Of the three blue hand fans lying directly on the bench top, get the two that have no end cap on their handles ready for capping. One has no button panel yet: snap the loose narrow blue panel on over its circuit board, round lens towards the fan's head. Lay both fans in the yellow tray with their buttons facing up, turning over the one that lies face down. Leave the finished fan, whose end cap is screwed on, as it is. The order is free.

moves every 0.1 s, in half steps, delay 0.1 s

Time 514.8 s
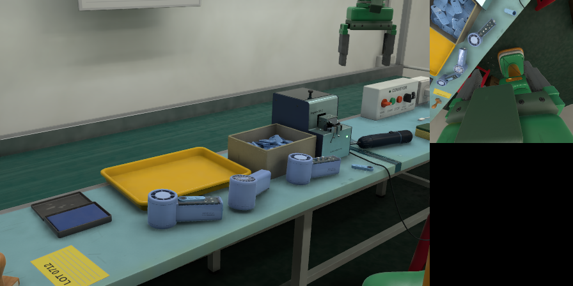C519 R588550535501600500600499502094e602465470

hold
R495504496502494499500
R485510494503486498500
R477518490506476495500
R469522486508468494500
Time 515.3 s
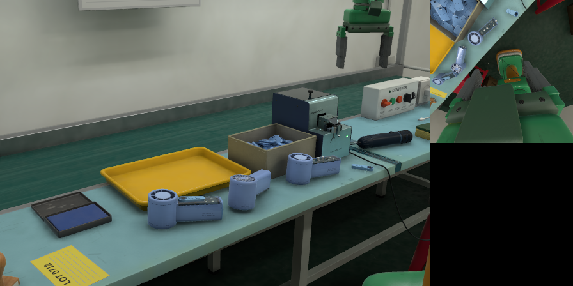C519 R586552534502600502600498509094e600465469

R465524484508466494500
R466526485508466494500
R465528484507464492500
R464524485507464492500
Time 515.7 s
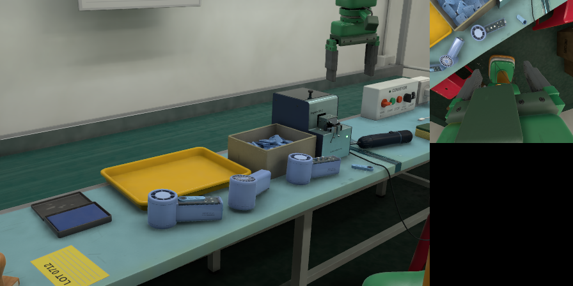C519 R579558531506599509593491534094e595466464

R465524486508466491500
R467526482507466490500
R465524484506466491500
R466522485504466489497
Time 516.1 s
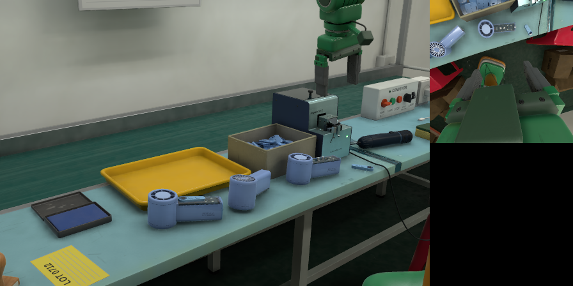C519 R569564527510598517578481560094e587469458

R468524484506466488500
R465526484506464488500
R465526484503464488500
R464526485503466488500
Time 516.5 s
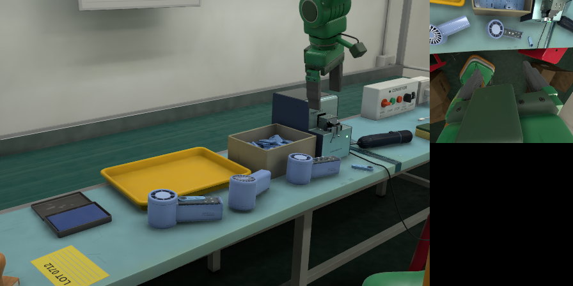C519 R563569524514596523560473576091e581471454

R465524486505468486500
R466524485504466485500
R467526482502466486500
R467526482502468486500
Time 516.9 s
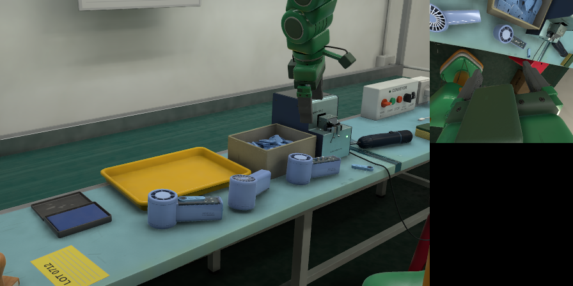C519 R555575521518594530535466587091e572474450

R466526485502468483500
R465524486502468483497
R465524486502468483500
R465526484502468483500
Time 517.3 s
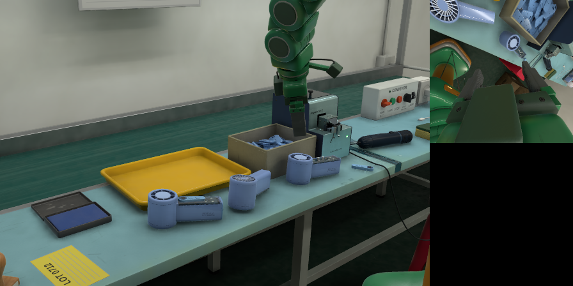C519 R546582517522590537504461592088e561479445

R466526485501468482500
R466526485500470480500
R466526485500470480500
R466526485500468480500
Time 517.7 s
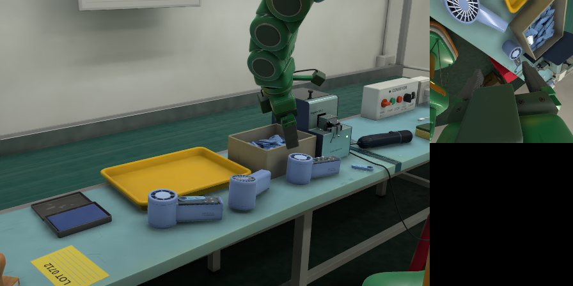C519 R539587514525587543479461590088e553483442

R466524485500470480500
R466524485500470480500
R466526485499472478500
R466528485498472477500
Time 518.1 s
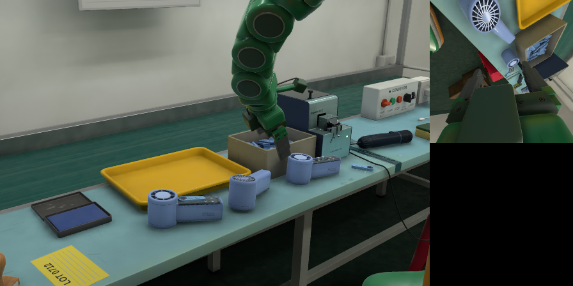C519 R531593510528582549453467582088e544489437

R466526485498472477500
R466524485499472478500
R466526485498472477500
R466528485496472475500
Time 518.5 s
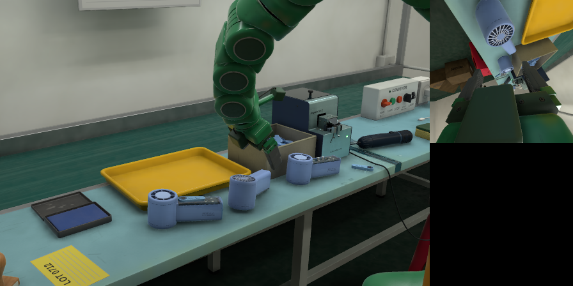C519 R524599507532577555432478570088e534496433

R468528487498474477500
R468526487498474477500
R474524489497478480500
R483520490498484484500
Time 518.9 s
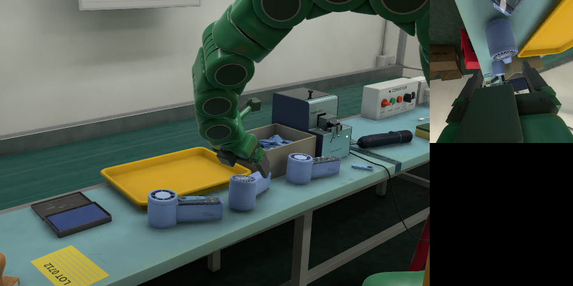C519 R517605504534572560416494555088e524504430

R492512496500490490500
R496504498
hold
hold
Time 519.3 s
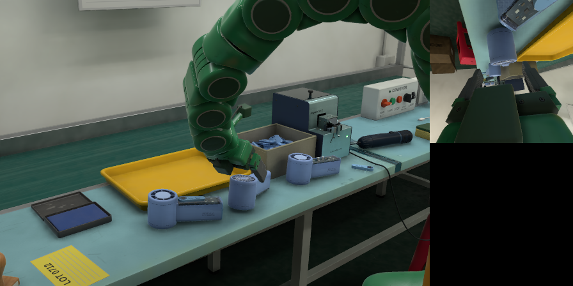C519 R515608503535570562413500549088e520508428

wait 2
R494516499498500501497
R487534500497500500495
R492544503
R500548510
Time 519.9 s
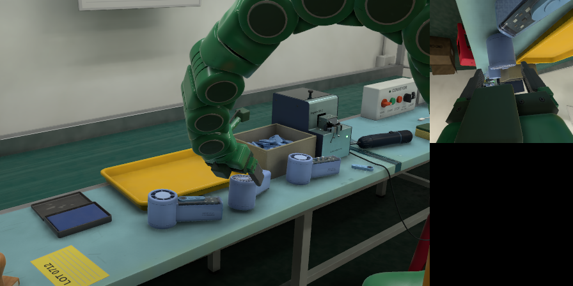C519 R513611503535571561413500549083e518510429

R505546514
R508540514
R508534514
R506528511
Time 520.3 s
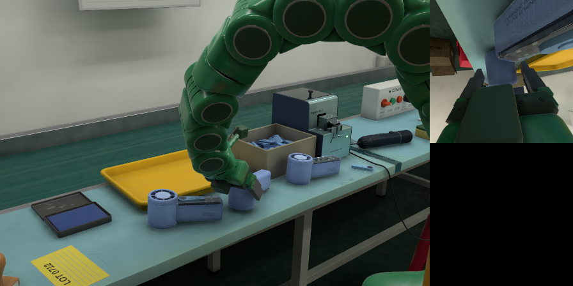C519 R514622505535571561413501549083e514518432

R504516505
hold
hold
R500498500500500500492
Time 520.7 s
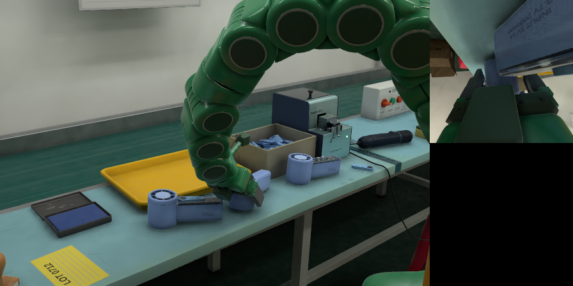C519 R515625507535571561413500549083e513521433

hold
hold
hold
R500500500500500500486
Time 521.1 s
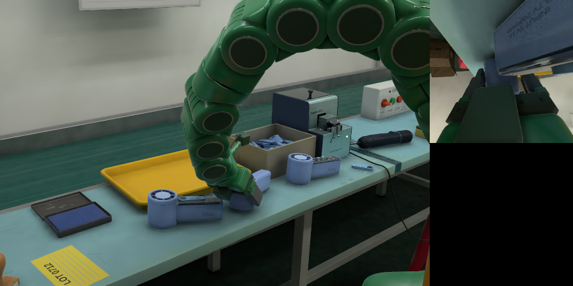C519 R515625507535571561413501549075e513521433

hold
hold
hold
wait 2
R500476497492500506507
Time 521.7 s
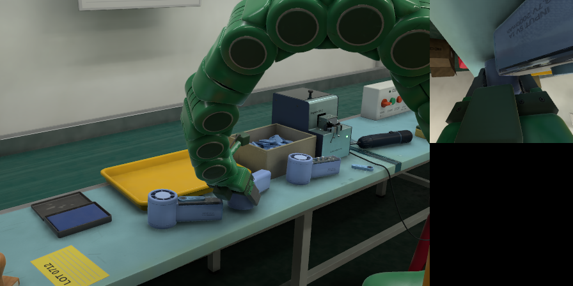C519 R515625507535571561413501549065e513521433

R498448497484500512500
R493428498476502515500
R488418497470502517500
R477420500467502520500
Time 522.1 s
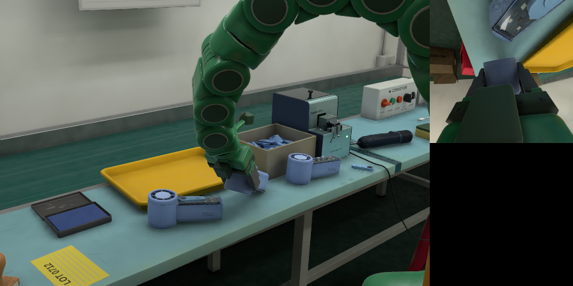C519 R514613506529582550414500550066e523507441

R465428504469502518500
R455440506469502518500
R444452509470502520500
R437462512468504521500
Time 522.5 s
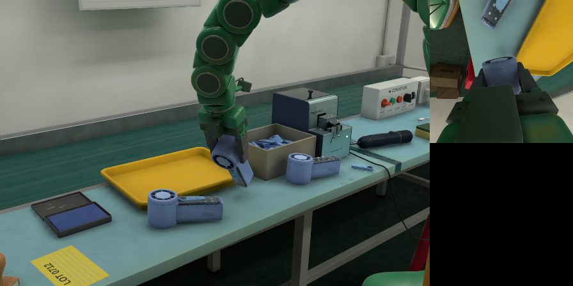C519 R503597508514596525415499552066e542490464

R434470512469504518500
R426476515470504520500
R423476518471504522500
R424480519471504522500
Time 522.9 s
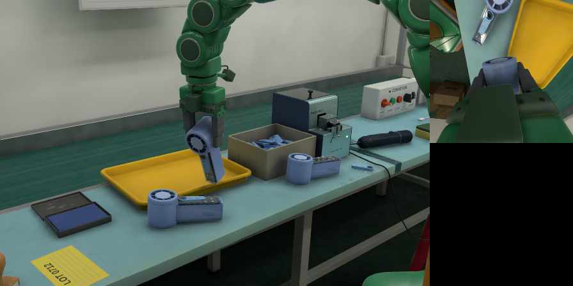C519 R488590511500600500417500555066e542494479

R423484520470504520500
R426484521468506521500
R427486522470506523500e463548548
R432488526472506523500e466550548
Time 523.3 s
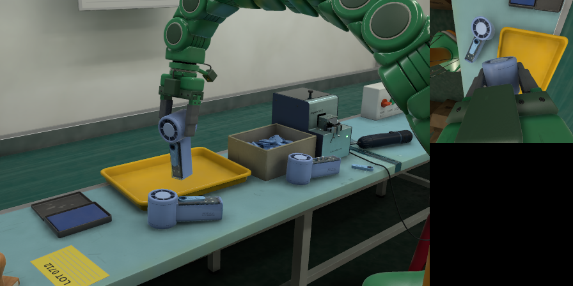C519 R472586516483596477419500559066e535505490

R436496525472504523500e468560551
R444502525472504523500e476562558
R450510527472504523500e485568566
R460520527470504523500e497572572
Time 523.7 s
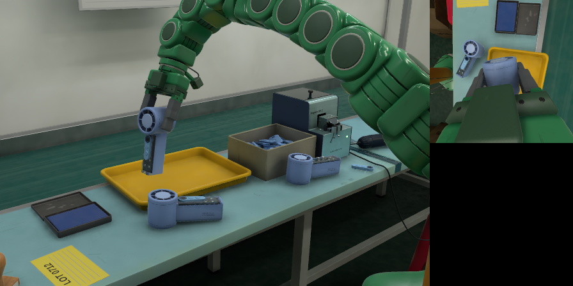C519 R461587521470587461421499561066e530515499

R469524528470504523500e508574574
R483528530471504524500e521574574
R496528531469504526500e531572572
R510530533469504526500e540570573
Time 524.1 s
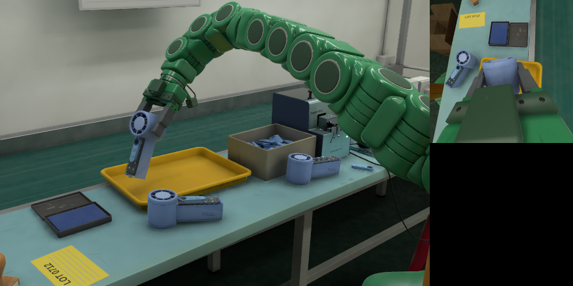C519 R455592528455570444422499562066e531530515

R521528534471502524500e546566571
R528528534476500518500e544562565
R533526538482500513500e542552559
R534522539495500504500e536528545
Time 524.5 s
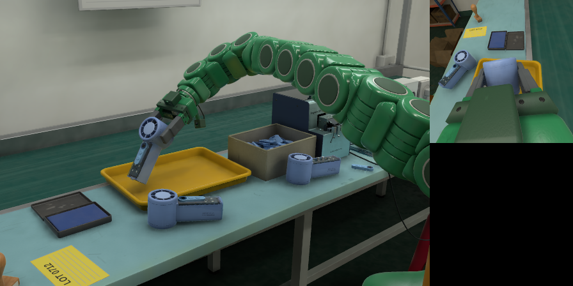C519 R460598536445550433423499563066e540545530

R536526541505502494500e527510530
R534530539512502489500
R533532538515500486500
R532538536516500485500
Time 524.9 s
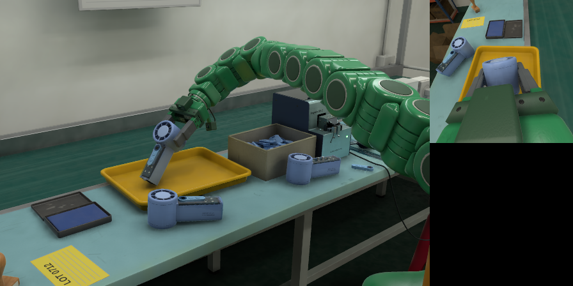C519 R468605545447557437423499564066e546549538

R532542536516500485500
R528546531516500485500
R522550526518500484500
R518552521519500486500
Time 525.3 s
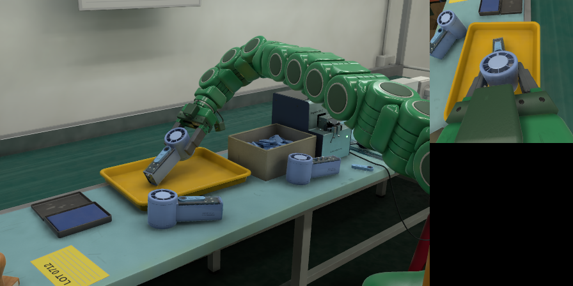C519 R473614552453567443423500564065e547550539

R517552520518500487500
R514542515514500489500
R510532513511500492500
R506516508506500495500
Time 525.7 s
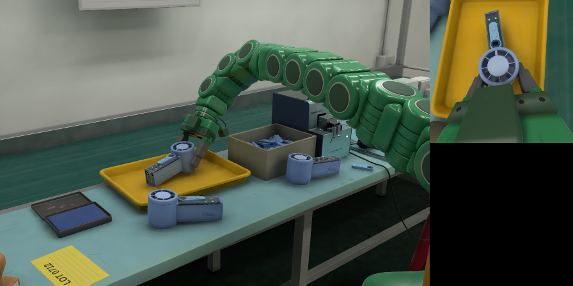C519 R477624556459577451423499564065e545551538

hold
R500498500502500499500
R500498500502500499507
hold
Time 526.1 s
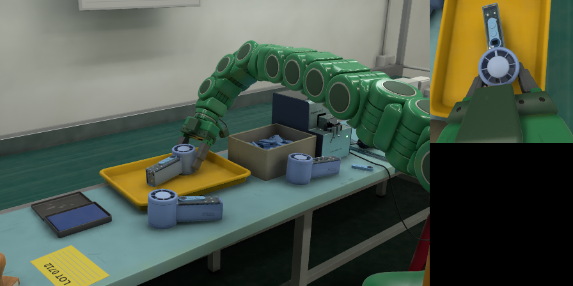C519 R477626557460579453423499564065e544551538

R500504500
R500508500
R500510500
R499498498
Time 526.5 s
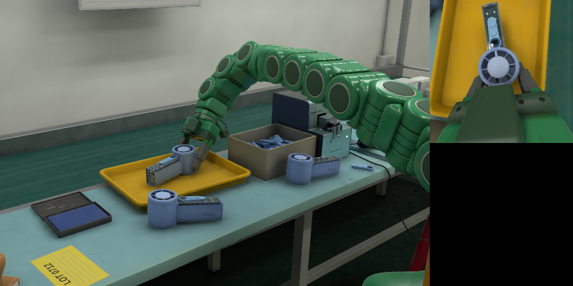C519 R477626557460578452423499564065e544551538

hold
hold
hold
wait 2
R500498500498500501514
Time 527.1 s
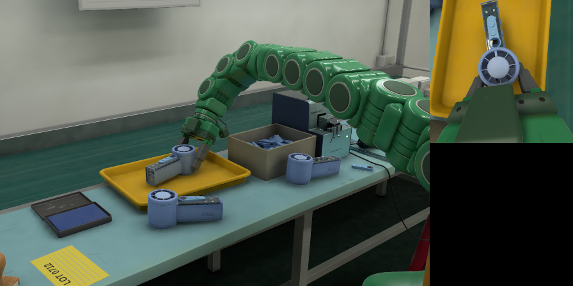C519 R477626557461579453423499564065e544550538

hold
R502500499500500500500
hold
R500488500
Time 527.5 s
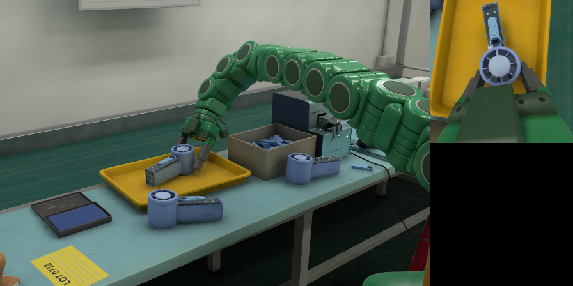C519 R477626557460579453423499564079e544551538

R500464500
R506438498499502498500
R517420492499506496500
R533418488500510490500
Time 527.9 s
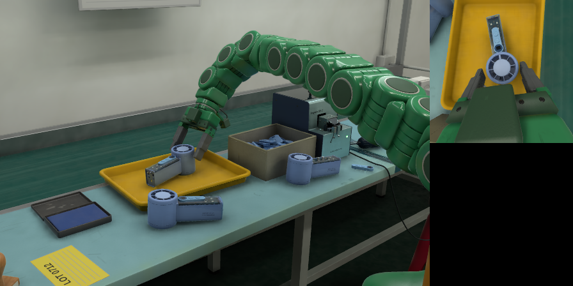C519 R478616557460579453424500565079e545546537

R551434482499514486500
R564452479498516484500
R576456481498518481500
R590464483502522479500
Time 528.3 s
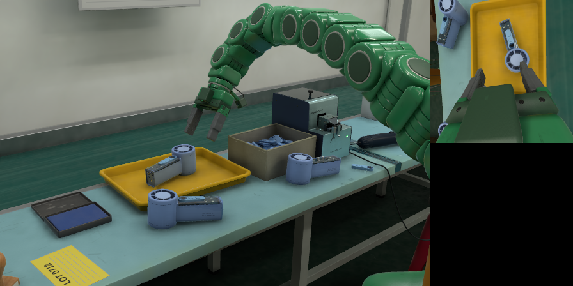C519 R492602553464584458434509574079e554523528

R599468486502524479500
R606478488500524477493
R607486493502524479500
R609492496502526479490
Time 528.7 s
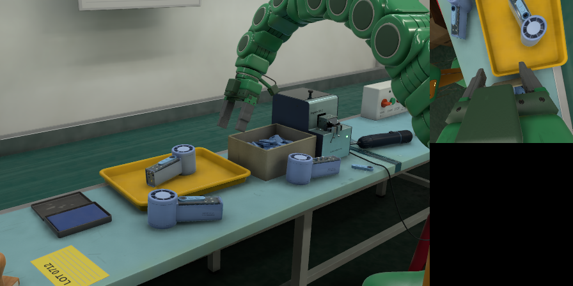C519 R511596551470589465449516584072e564510521

R609500499502526479500
R608506501503526480492
R609508506506526481500
R609514506503526480493
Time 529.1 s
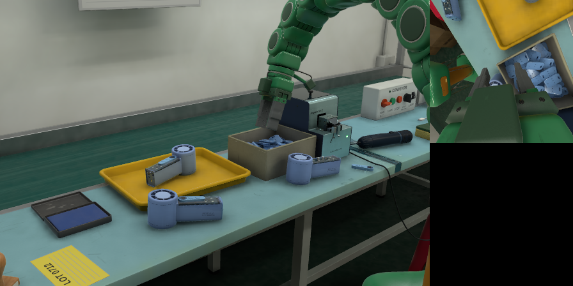C519 R535596551476593473470519593057e576501515

R609518509504528482500
R608522511507528482492
R607526510505528484500
R606528515507528482493
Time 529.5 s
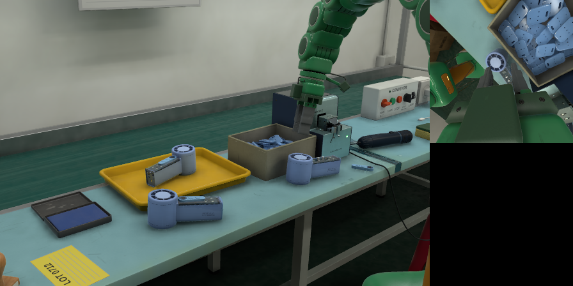C519 R562601553483597482495518598042e589497510

R604532515507528482500
R605536517508528484500
R601538522509528486500
R600542523509530486500
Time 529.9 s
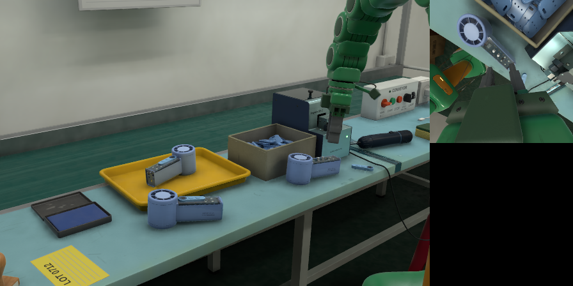C519 R582608556490599489515512598035e596497510

R595546527510530487500
R592552529509528488500
R570548533510524490500
R543540528507518492500
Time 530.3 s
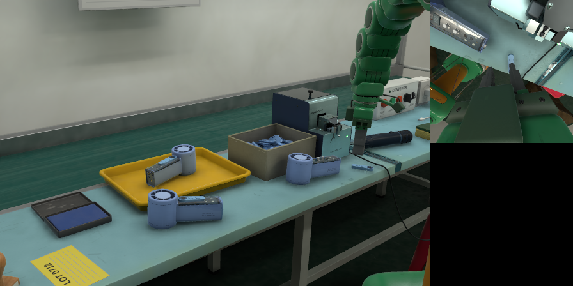C519 R601618562497600497536504593035e604502513

R520526520504510495500
R507512510
hold
R500500500502500499500
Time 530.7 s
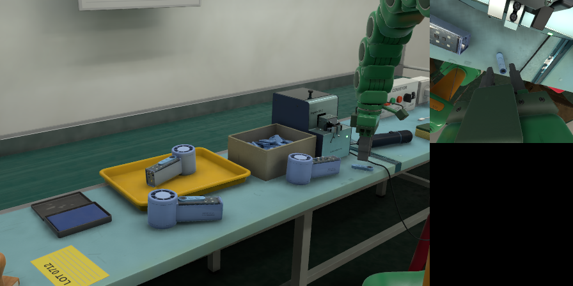C519 R605622565500600499542501591035e605507517

R500500500502500499495
R498514501502498499500
R497534502503494500500
R497538502
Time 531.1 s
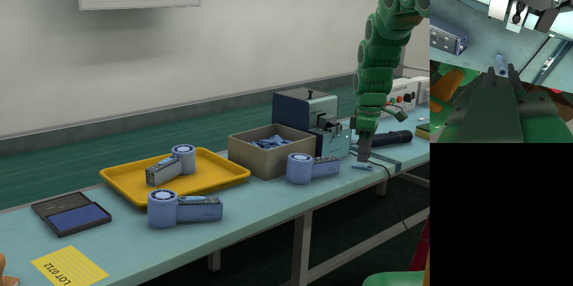C519 R605625566500600500541500591030e604507517

R498532501500498500500
R500520500
hold
R502498499502500499495
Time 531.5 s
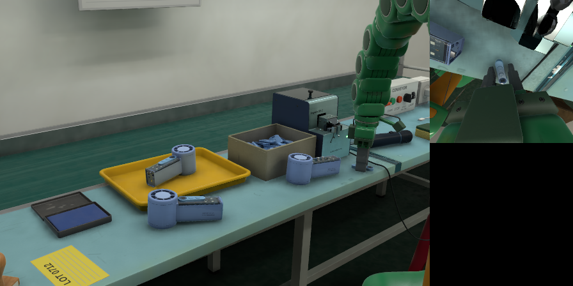C519 R604631566500600500539500592030e604512520

hold
hold
R500500500498500501485
hold
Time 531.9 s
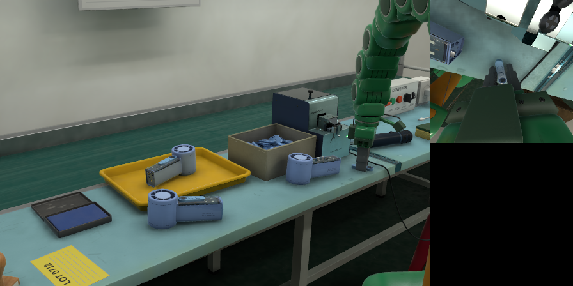C519 R605631566500600500539499592019e604512520

hold
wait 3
R499486498500508500500
R499474498500518500500
R499470498501528502500
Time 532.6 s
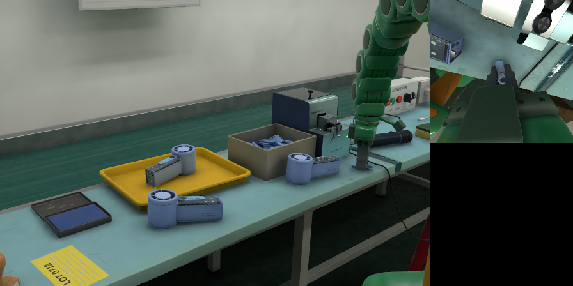C519 R604629566500600500543500590019e604510518

R496474498501534502500
R493476498498536501500
R490478497498536501500
R489480496498536501500
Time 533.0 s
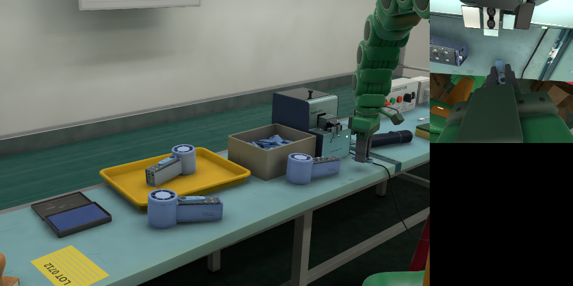C519 R603624565500600501562500578019e602507516

R487480492498536501500
R485482494498536501500
R482482493498538501500
R481482494498538501500
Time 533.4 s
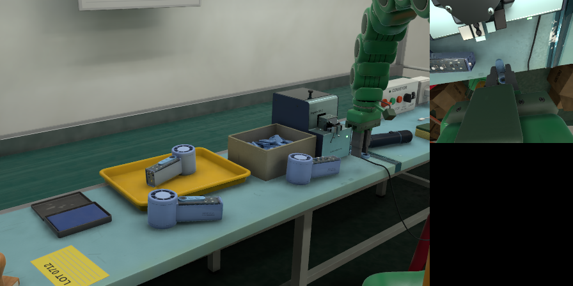C519 R600619564499600500583501555019e598504513

R481484494500536500500
R480488493500536500500
R480488490498536501500
R480488490498536501500
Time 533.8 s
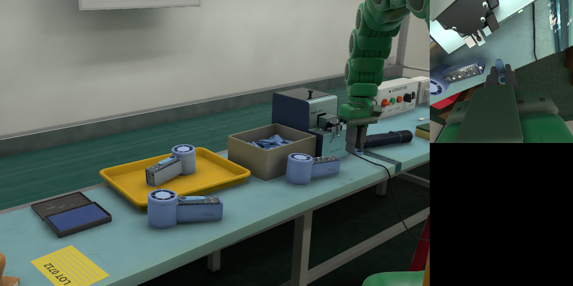C519 R595616562499600500596501529019e593503510

R478490491498536501500e475500486
R478492491498536501500
R478494491498536501500
R477496492498536501500
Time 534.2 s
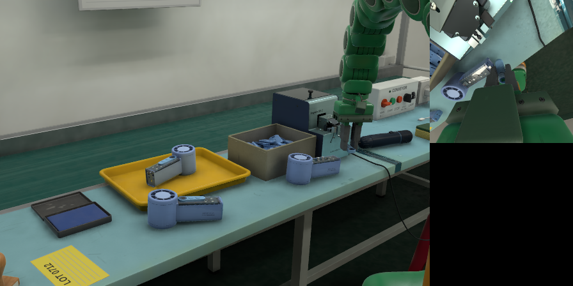C519 R591614560498600500600502502019e587503507

R477496492498536501500
R478496491498536501500
R478496491498536501500
R478496491498536501500
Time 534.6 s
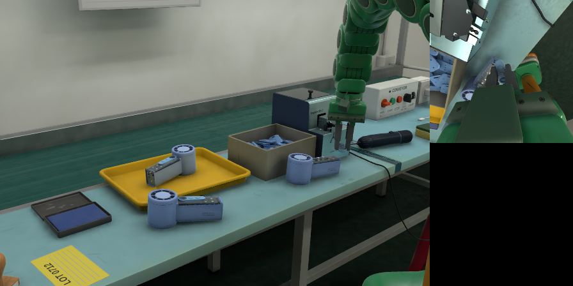C519 R586613558497600499597502474019e583503504

R476498491498538501500
R476498491498538501500
R477498490498536501500
R477500490498536501500
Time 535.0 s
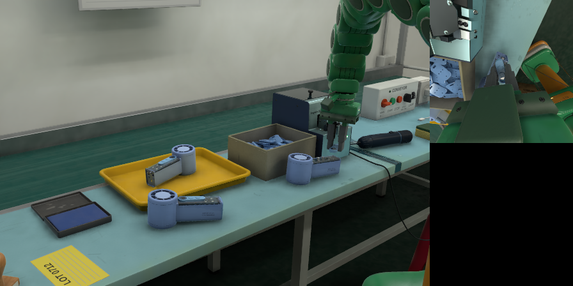C519 R581613557497600499587502451019e579504503

R478502491498536501500
R477502492497536502500
R476502491497536500500
R478506491497536500500
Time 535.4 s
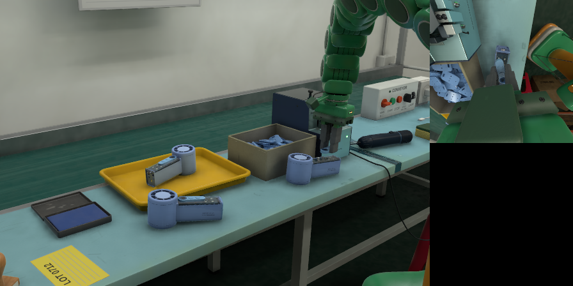C519 R575614554495600498567502426019e574505500

R481508492498534501500
R488508494498526501500
R493508498498518501500
R497506500500510500500
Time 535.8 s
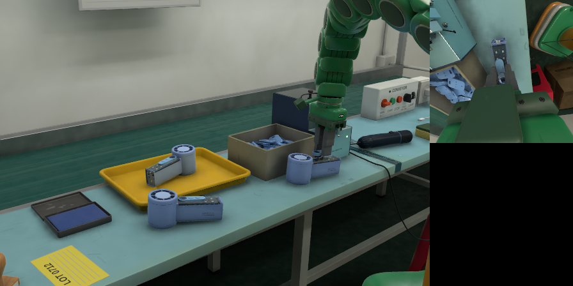C519 R572615553495600498550501413019e572507499

hold
hold
hold
R499500498
R495502496498500501500
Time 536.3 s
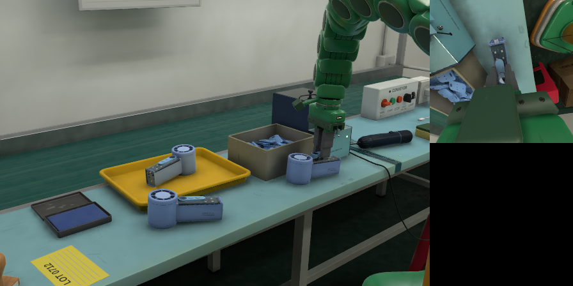C519 R571616553495600498546501411019e571507499

R494504495
R495506494
R496506495500498500500
R499508498
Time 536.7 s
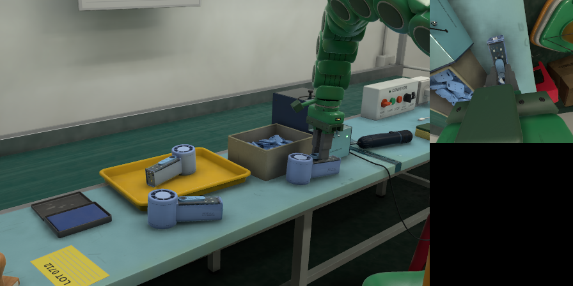C519 R570617552495600498546500411019e571508499

R500508500
R500508500
R499508498
R499512498
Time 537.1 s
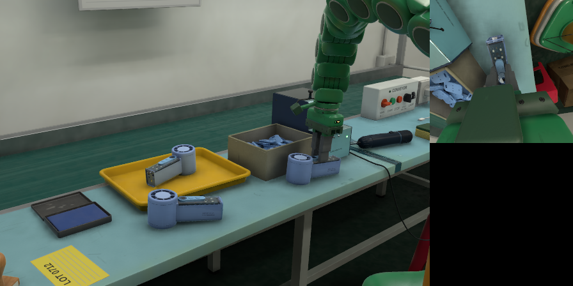C519 R570618552495600497547500412019e570508499

R500500500
hold
hold
hold
hold
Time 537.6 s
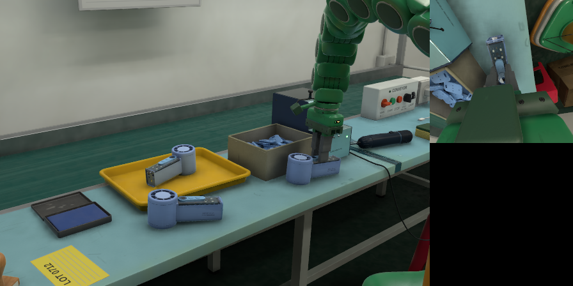C519 R570618552495600497547500412019e570508499

hold
R500500500500500500510
R499500498500500500507
hold
hold
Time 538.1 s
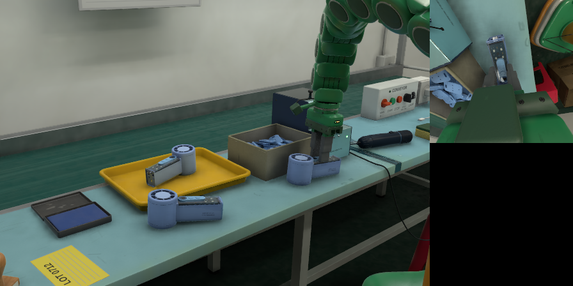C519 R570618551495600497547500412025e570508499

R500496500
R501486502
R503482500
hold
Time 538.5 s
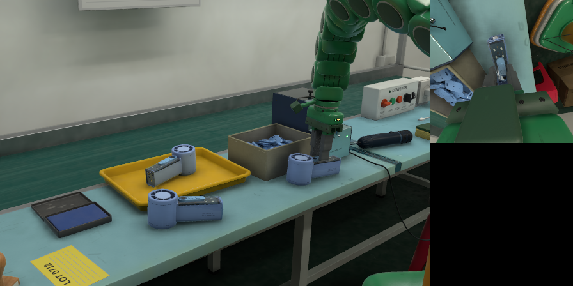C519 R570617552495600498547500412026e570508499

hold
R500500500498500501487
hold
hold
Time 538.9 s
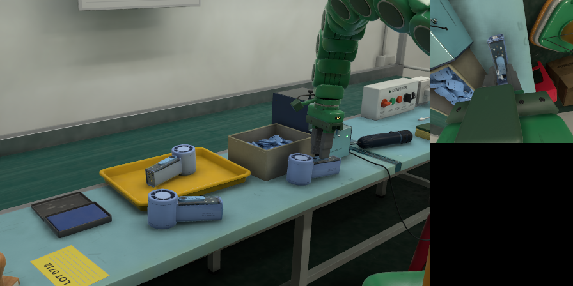C519 R570616552495600497547500412026e571507499

hold
hold
hold
hold
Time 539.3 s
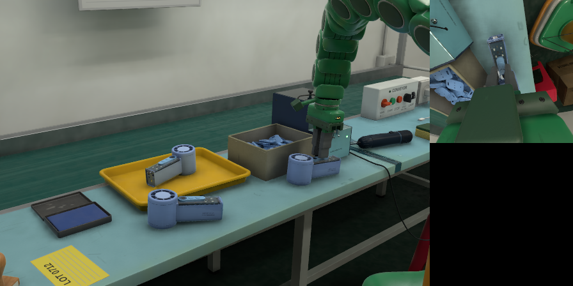C519 R570616552494600497547500412012e571507499

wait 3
R500504500
R499510498
R500514497
R500516497
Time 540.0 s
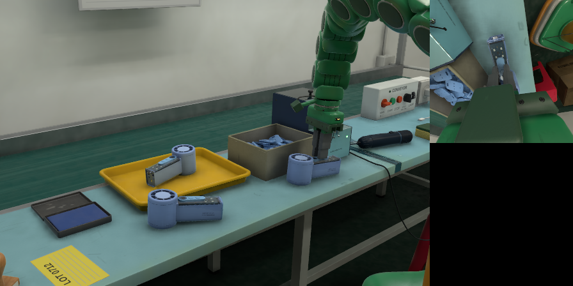C519 R570617552495600497547500412013e571508499

R500522497
R500526497
R499530496
R499536496
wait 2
R500524497
R502512499
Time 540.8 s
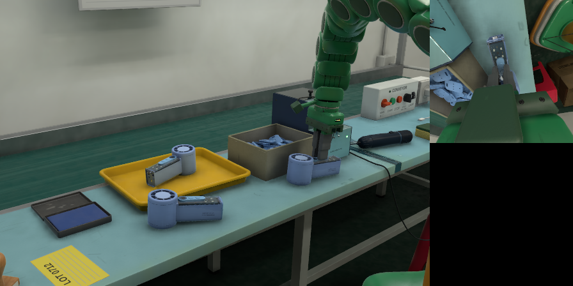C519 R570617551495600497547500412013e571508499

R503502500
R503494500500500500503
R501494502
R500496500502500499532
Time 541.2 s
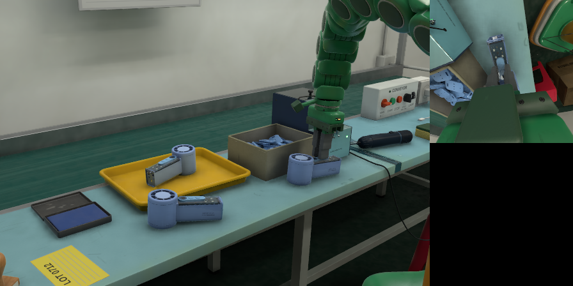C519 R570617552494600497547500412016e571507499

hold
R500498500
hold
R500502500
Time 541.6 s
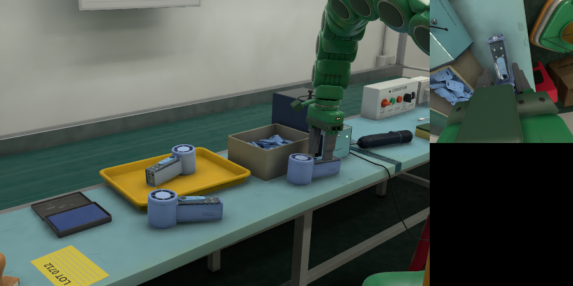C519 R570616552495600497547500412048e571507499

R502514499
R502528496
R502534496500498500500
R502530496
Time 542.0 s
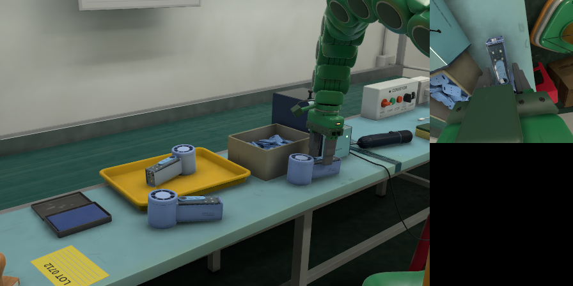C519 R570621551495600497547500412048e571509500

R502518496
hold
hold
R500500500500500500494
hold
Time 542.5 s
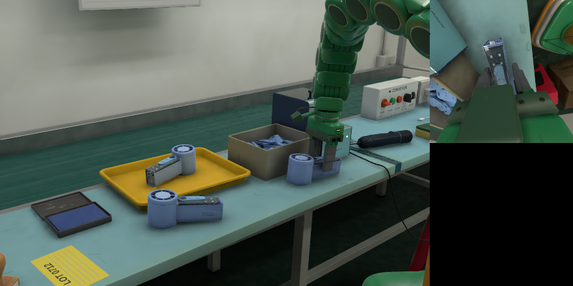C519 R571624551495600497548500412048e570511501

hold
hold
R502500499500500500485
hold
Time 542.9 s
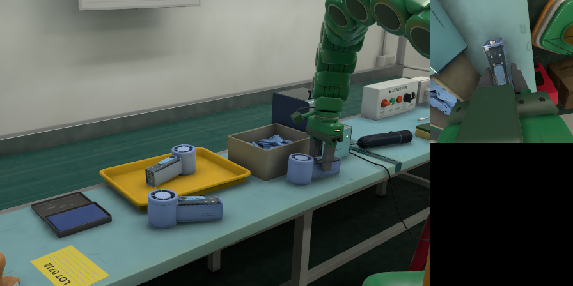C519 R570624551495600497548500412035e570511501

hold
hold
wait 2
R490476490
R477452480500498500500
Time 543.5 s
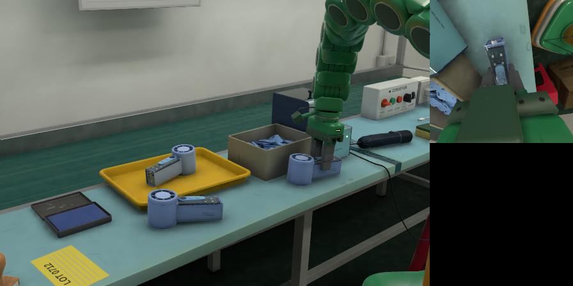C519 R570624550495600497548500412032e570511501

R457438470
R440432463500496500500
R427434460
R418442464497496500500
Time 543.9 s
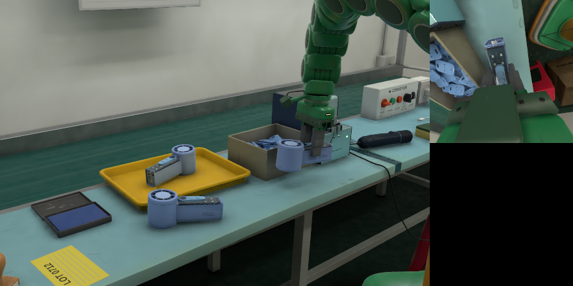C519 R558608542495600498550500413032e562502487

R411448471
R405454476500496500500
R400462483501496502500
R398472487498496501500
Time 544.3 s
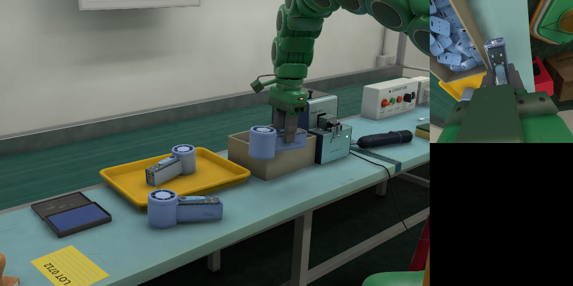C519 R540599537496600498552500414032e554500479

R395482493498496501500
R394494499
R395510503500496503500
R397528509
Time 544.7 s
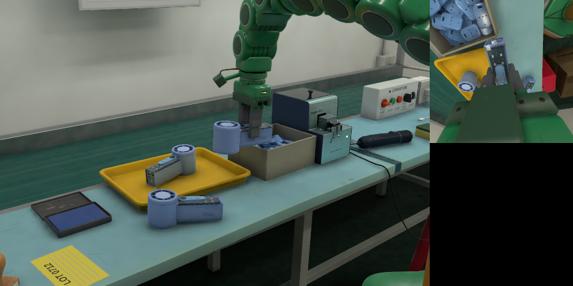C519 R517596536497600497554499416032e546502479

R412548516501496502500
R426564521
R444580525500496503500e487574552
R462590523500496503500e493576550
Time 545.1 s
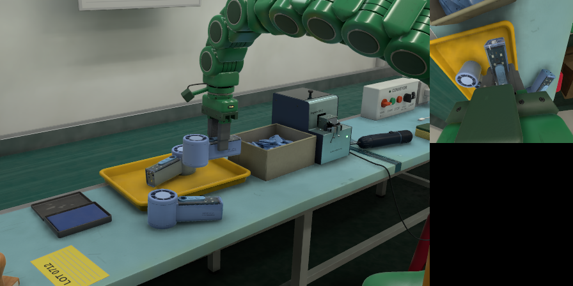C519 R499608539497600497556499417032e540513488

R479576518e495560534
R493558510
R499530506
R500510503
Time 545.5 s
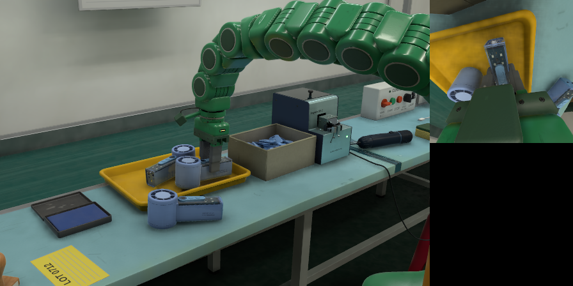C519 R495623542496600496557499418032e538526497

hold
hold
R500502500502500499514
hold
hold
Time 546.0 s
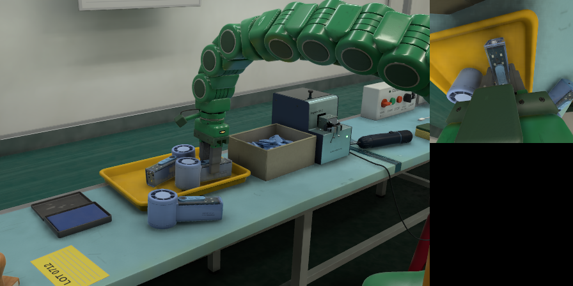C519 R494623542496600497557500418046e538527497

hold
R502498499
R502480499
R502456499
R505432496
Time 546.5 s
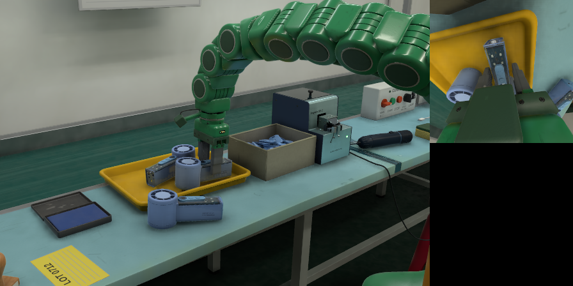C519 R495622542496600497557500418046e538526496

R510418490
R520420477
R529426466500500497514
R536430458
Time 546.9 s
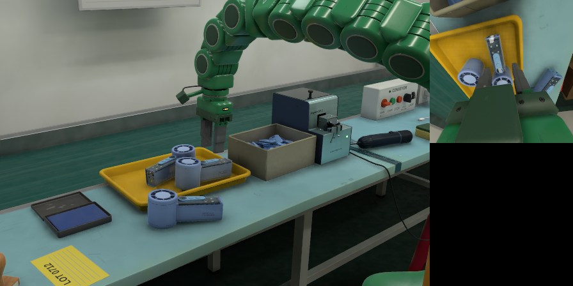C519 R497606539496600497557500418046e540514490

R540434453502498496522
R543436450
R541438452502500496506
R537450460
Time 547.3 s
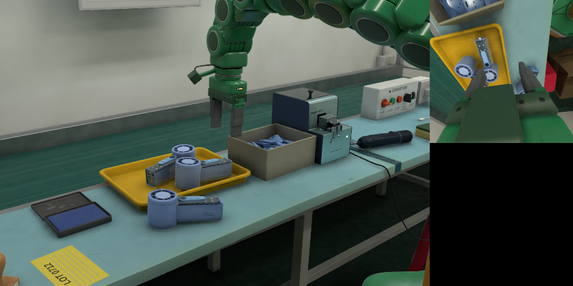C519 R507589529497600500558501418080e541499470

R526462471
R514480482
hold
hold
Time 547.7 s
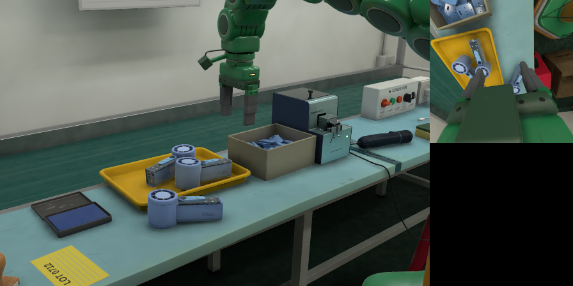C519 R512582524499600500558501418080e542495464

hold
hold
hold
hold
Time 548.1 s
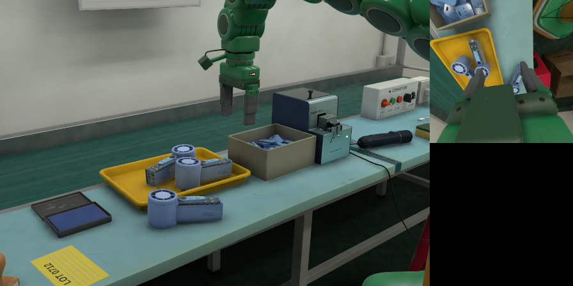C519 R512583524499600500558500418080e542495465

hold
hold
hold
hold
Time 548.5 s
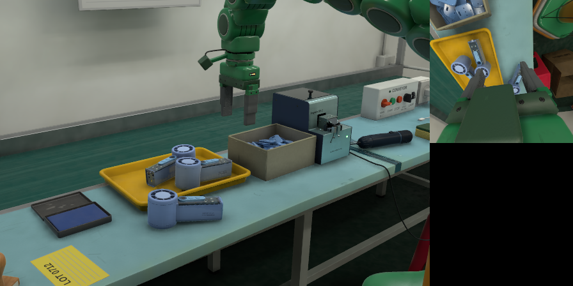C519 R512583524499600500558500418080e542495465

hold
hold
hold
hold
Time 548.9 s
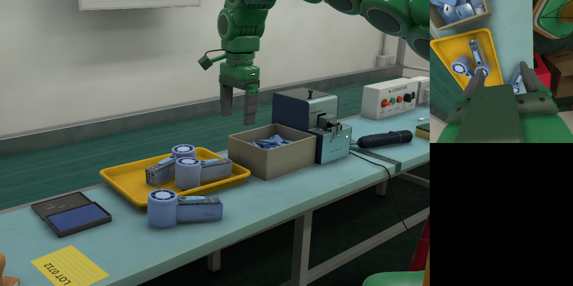C519 R512583524499600500558500418080e542495465

done
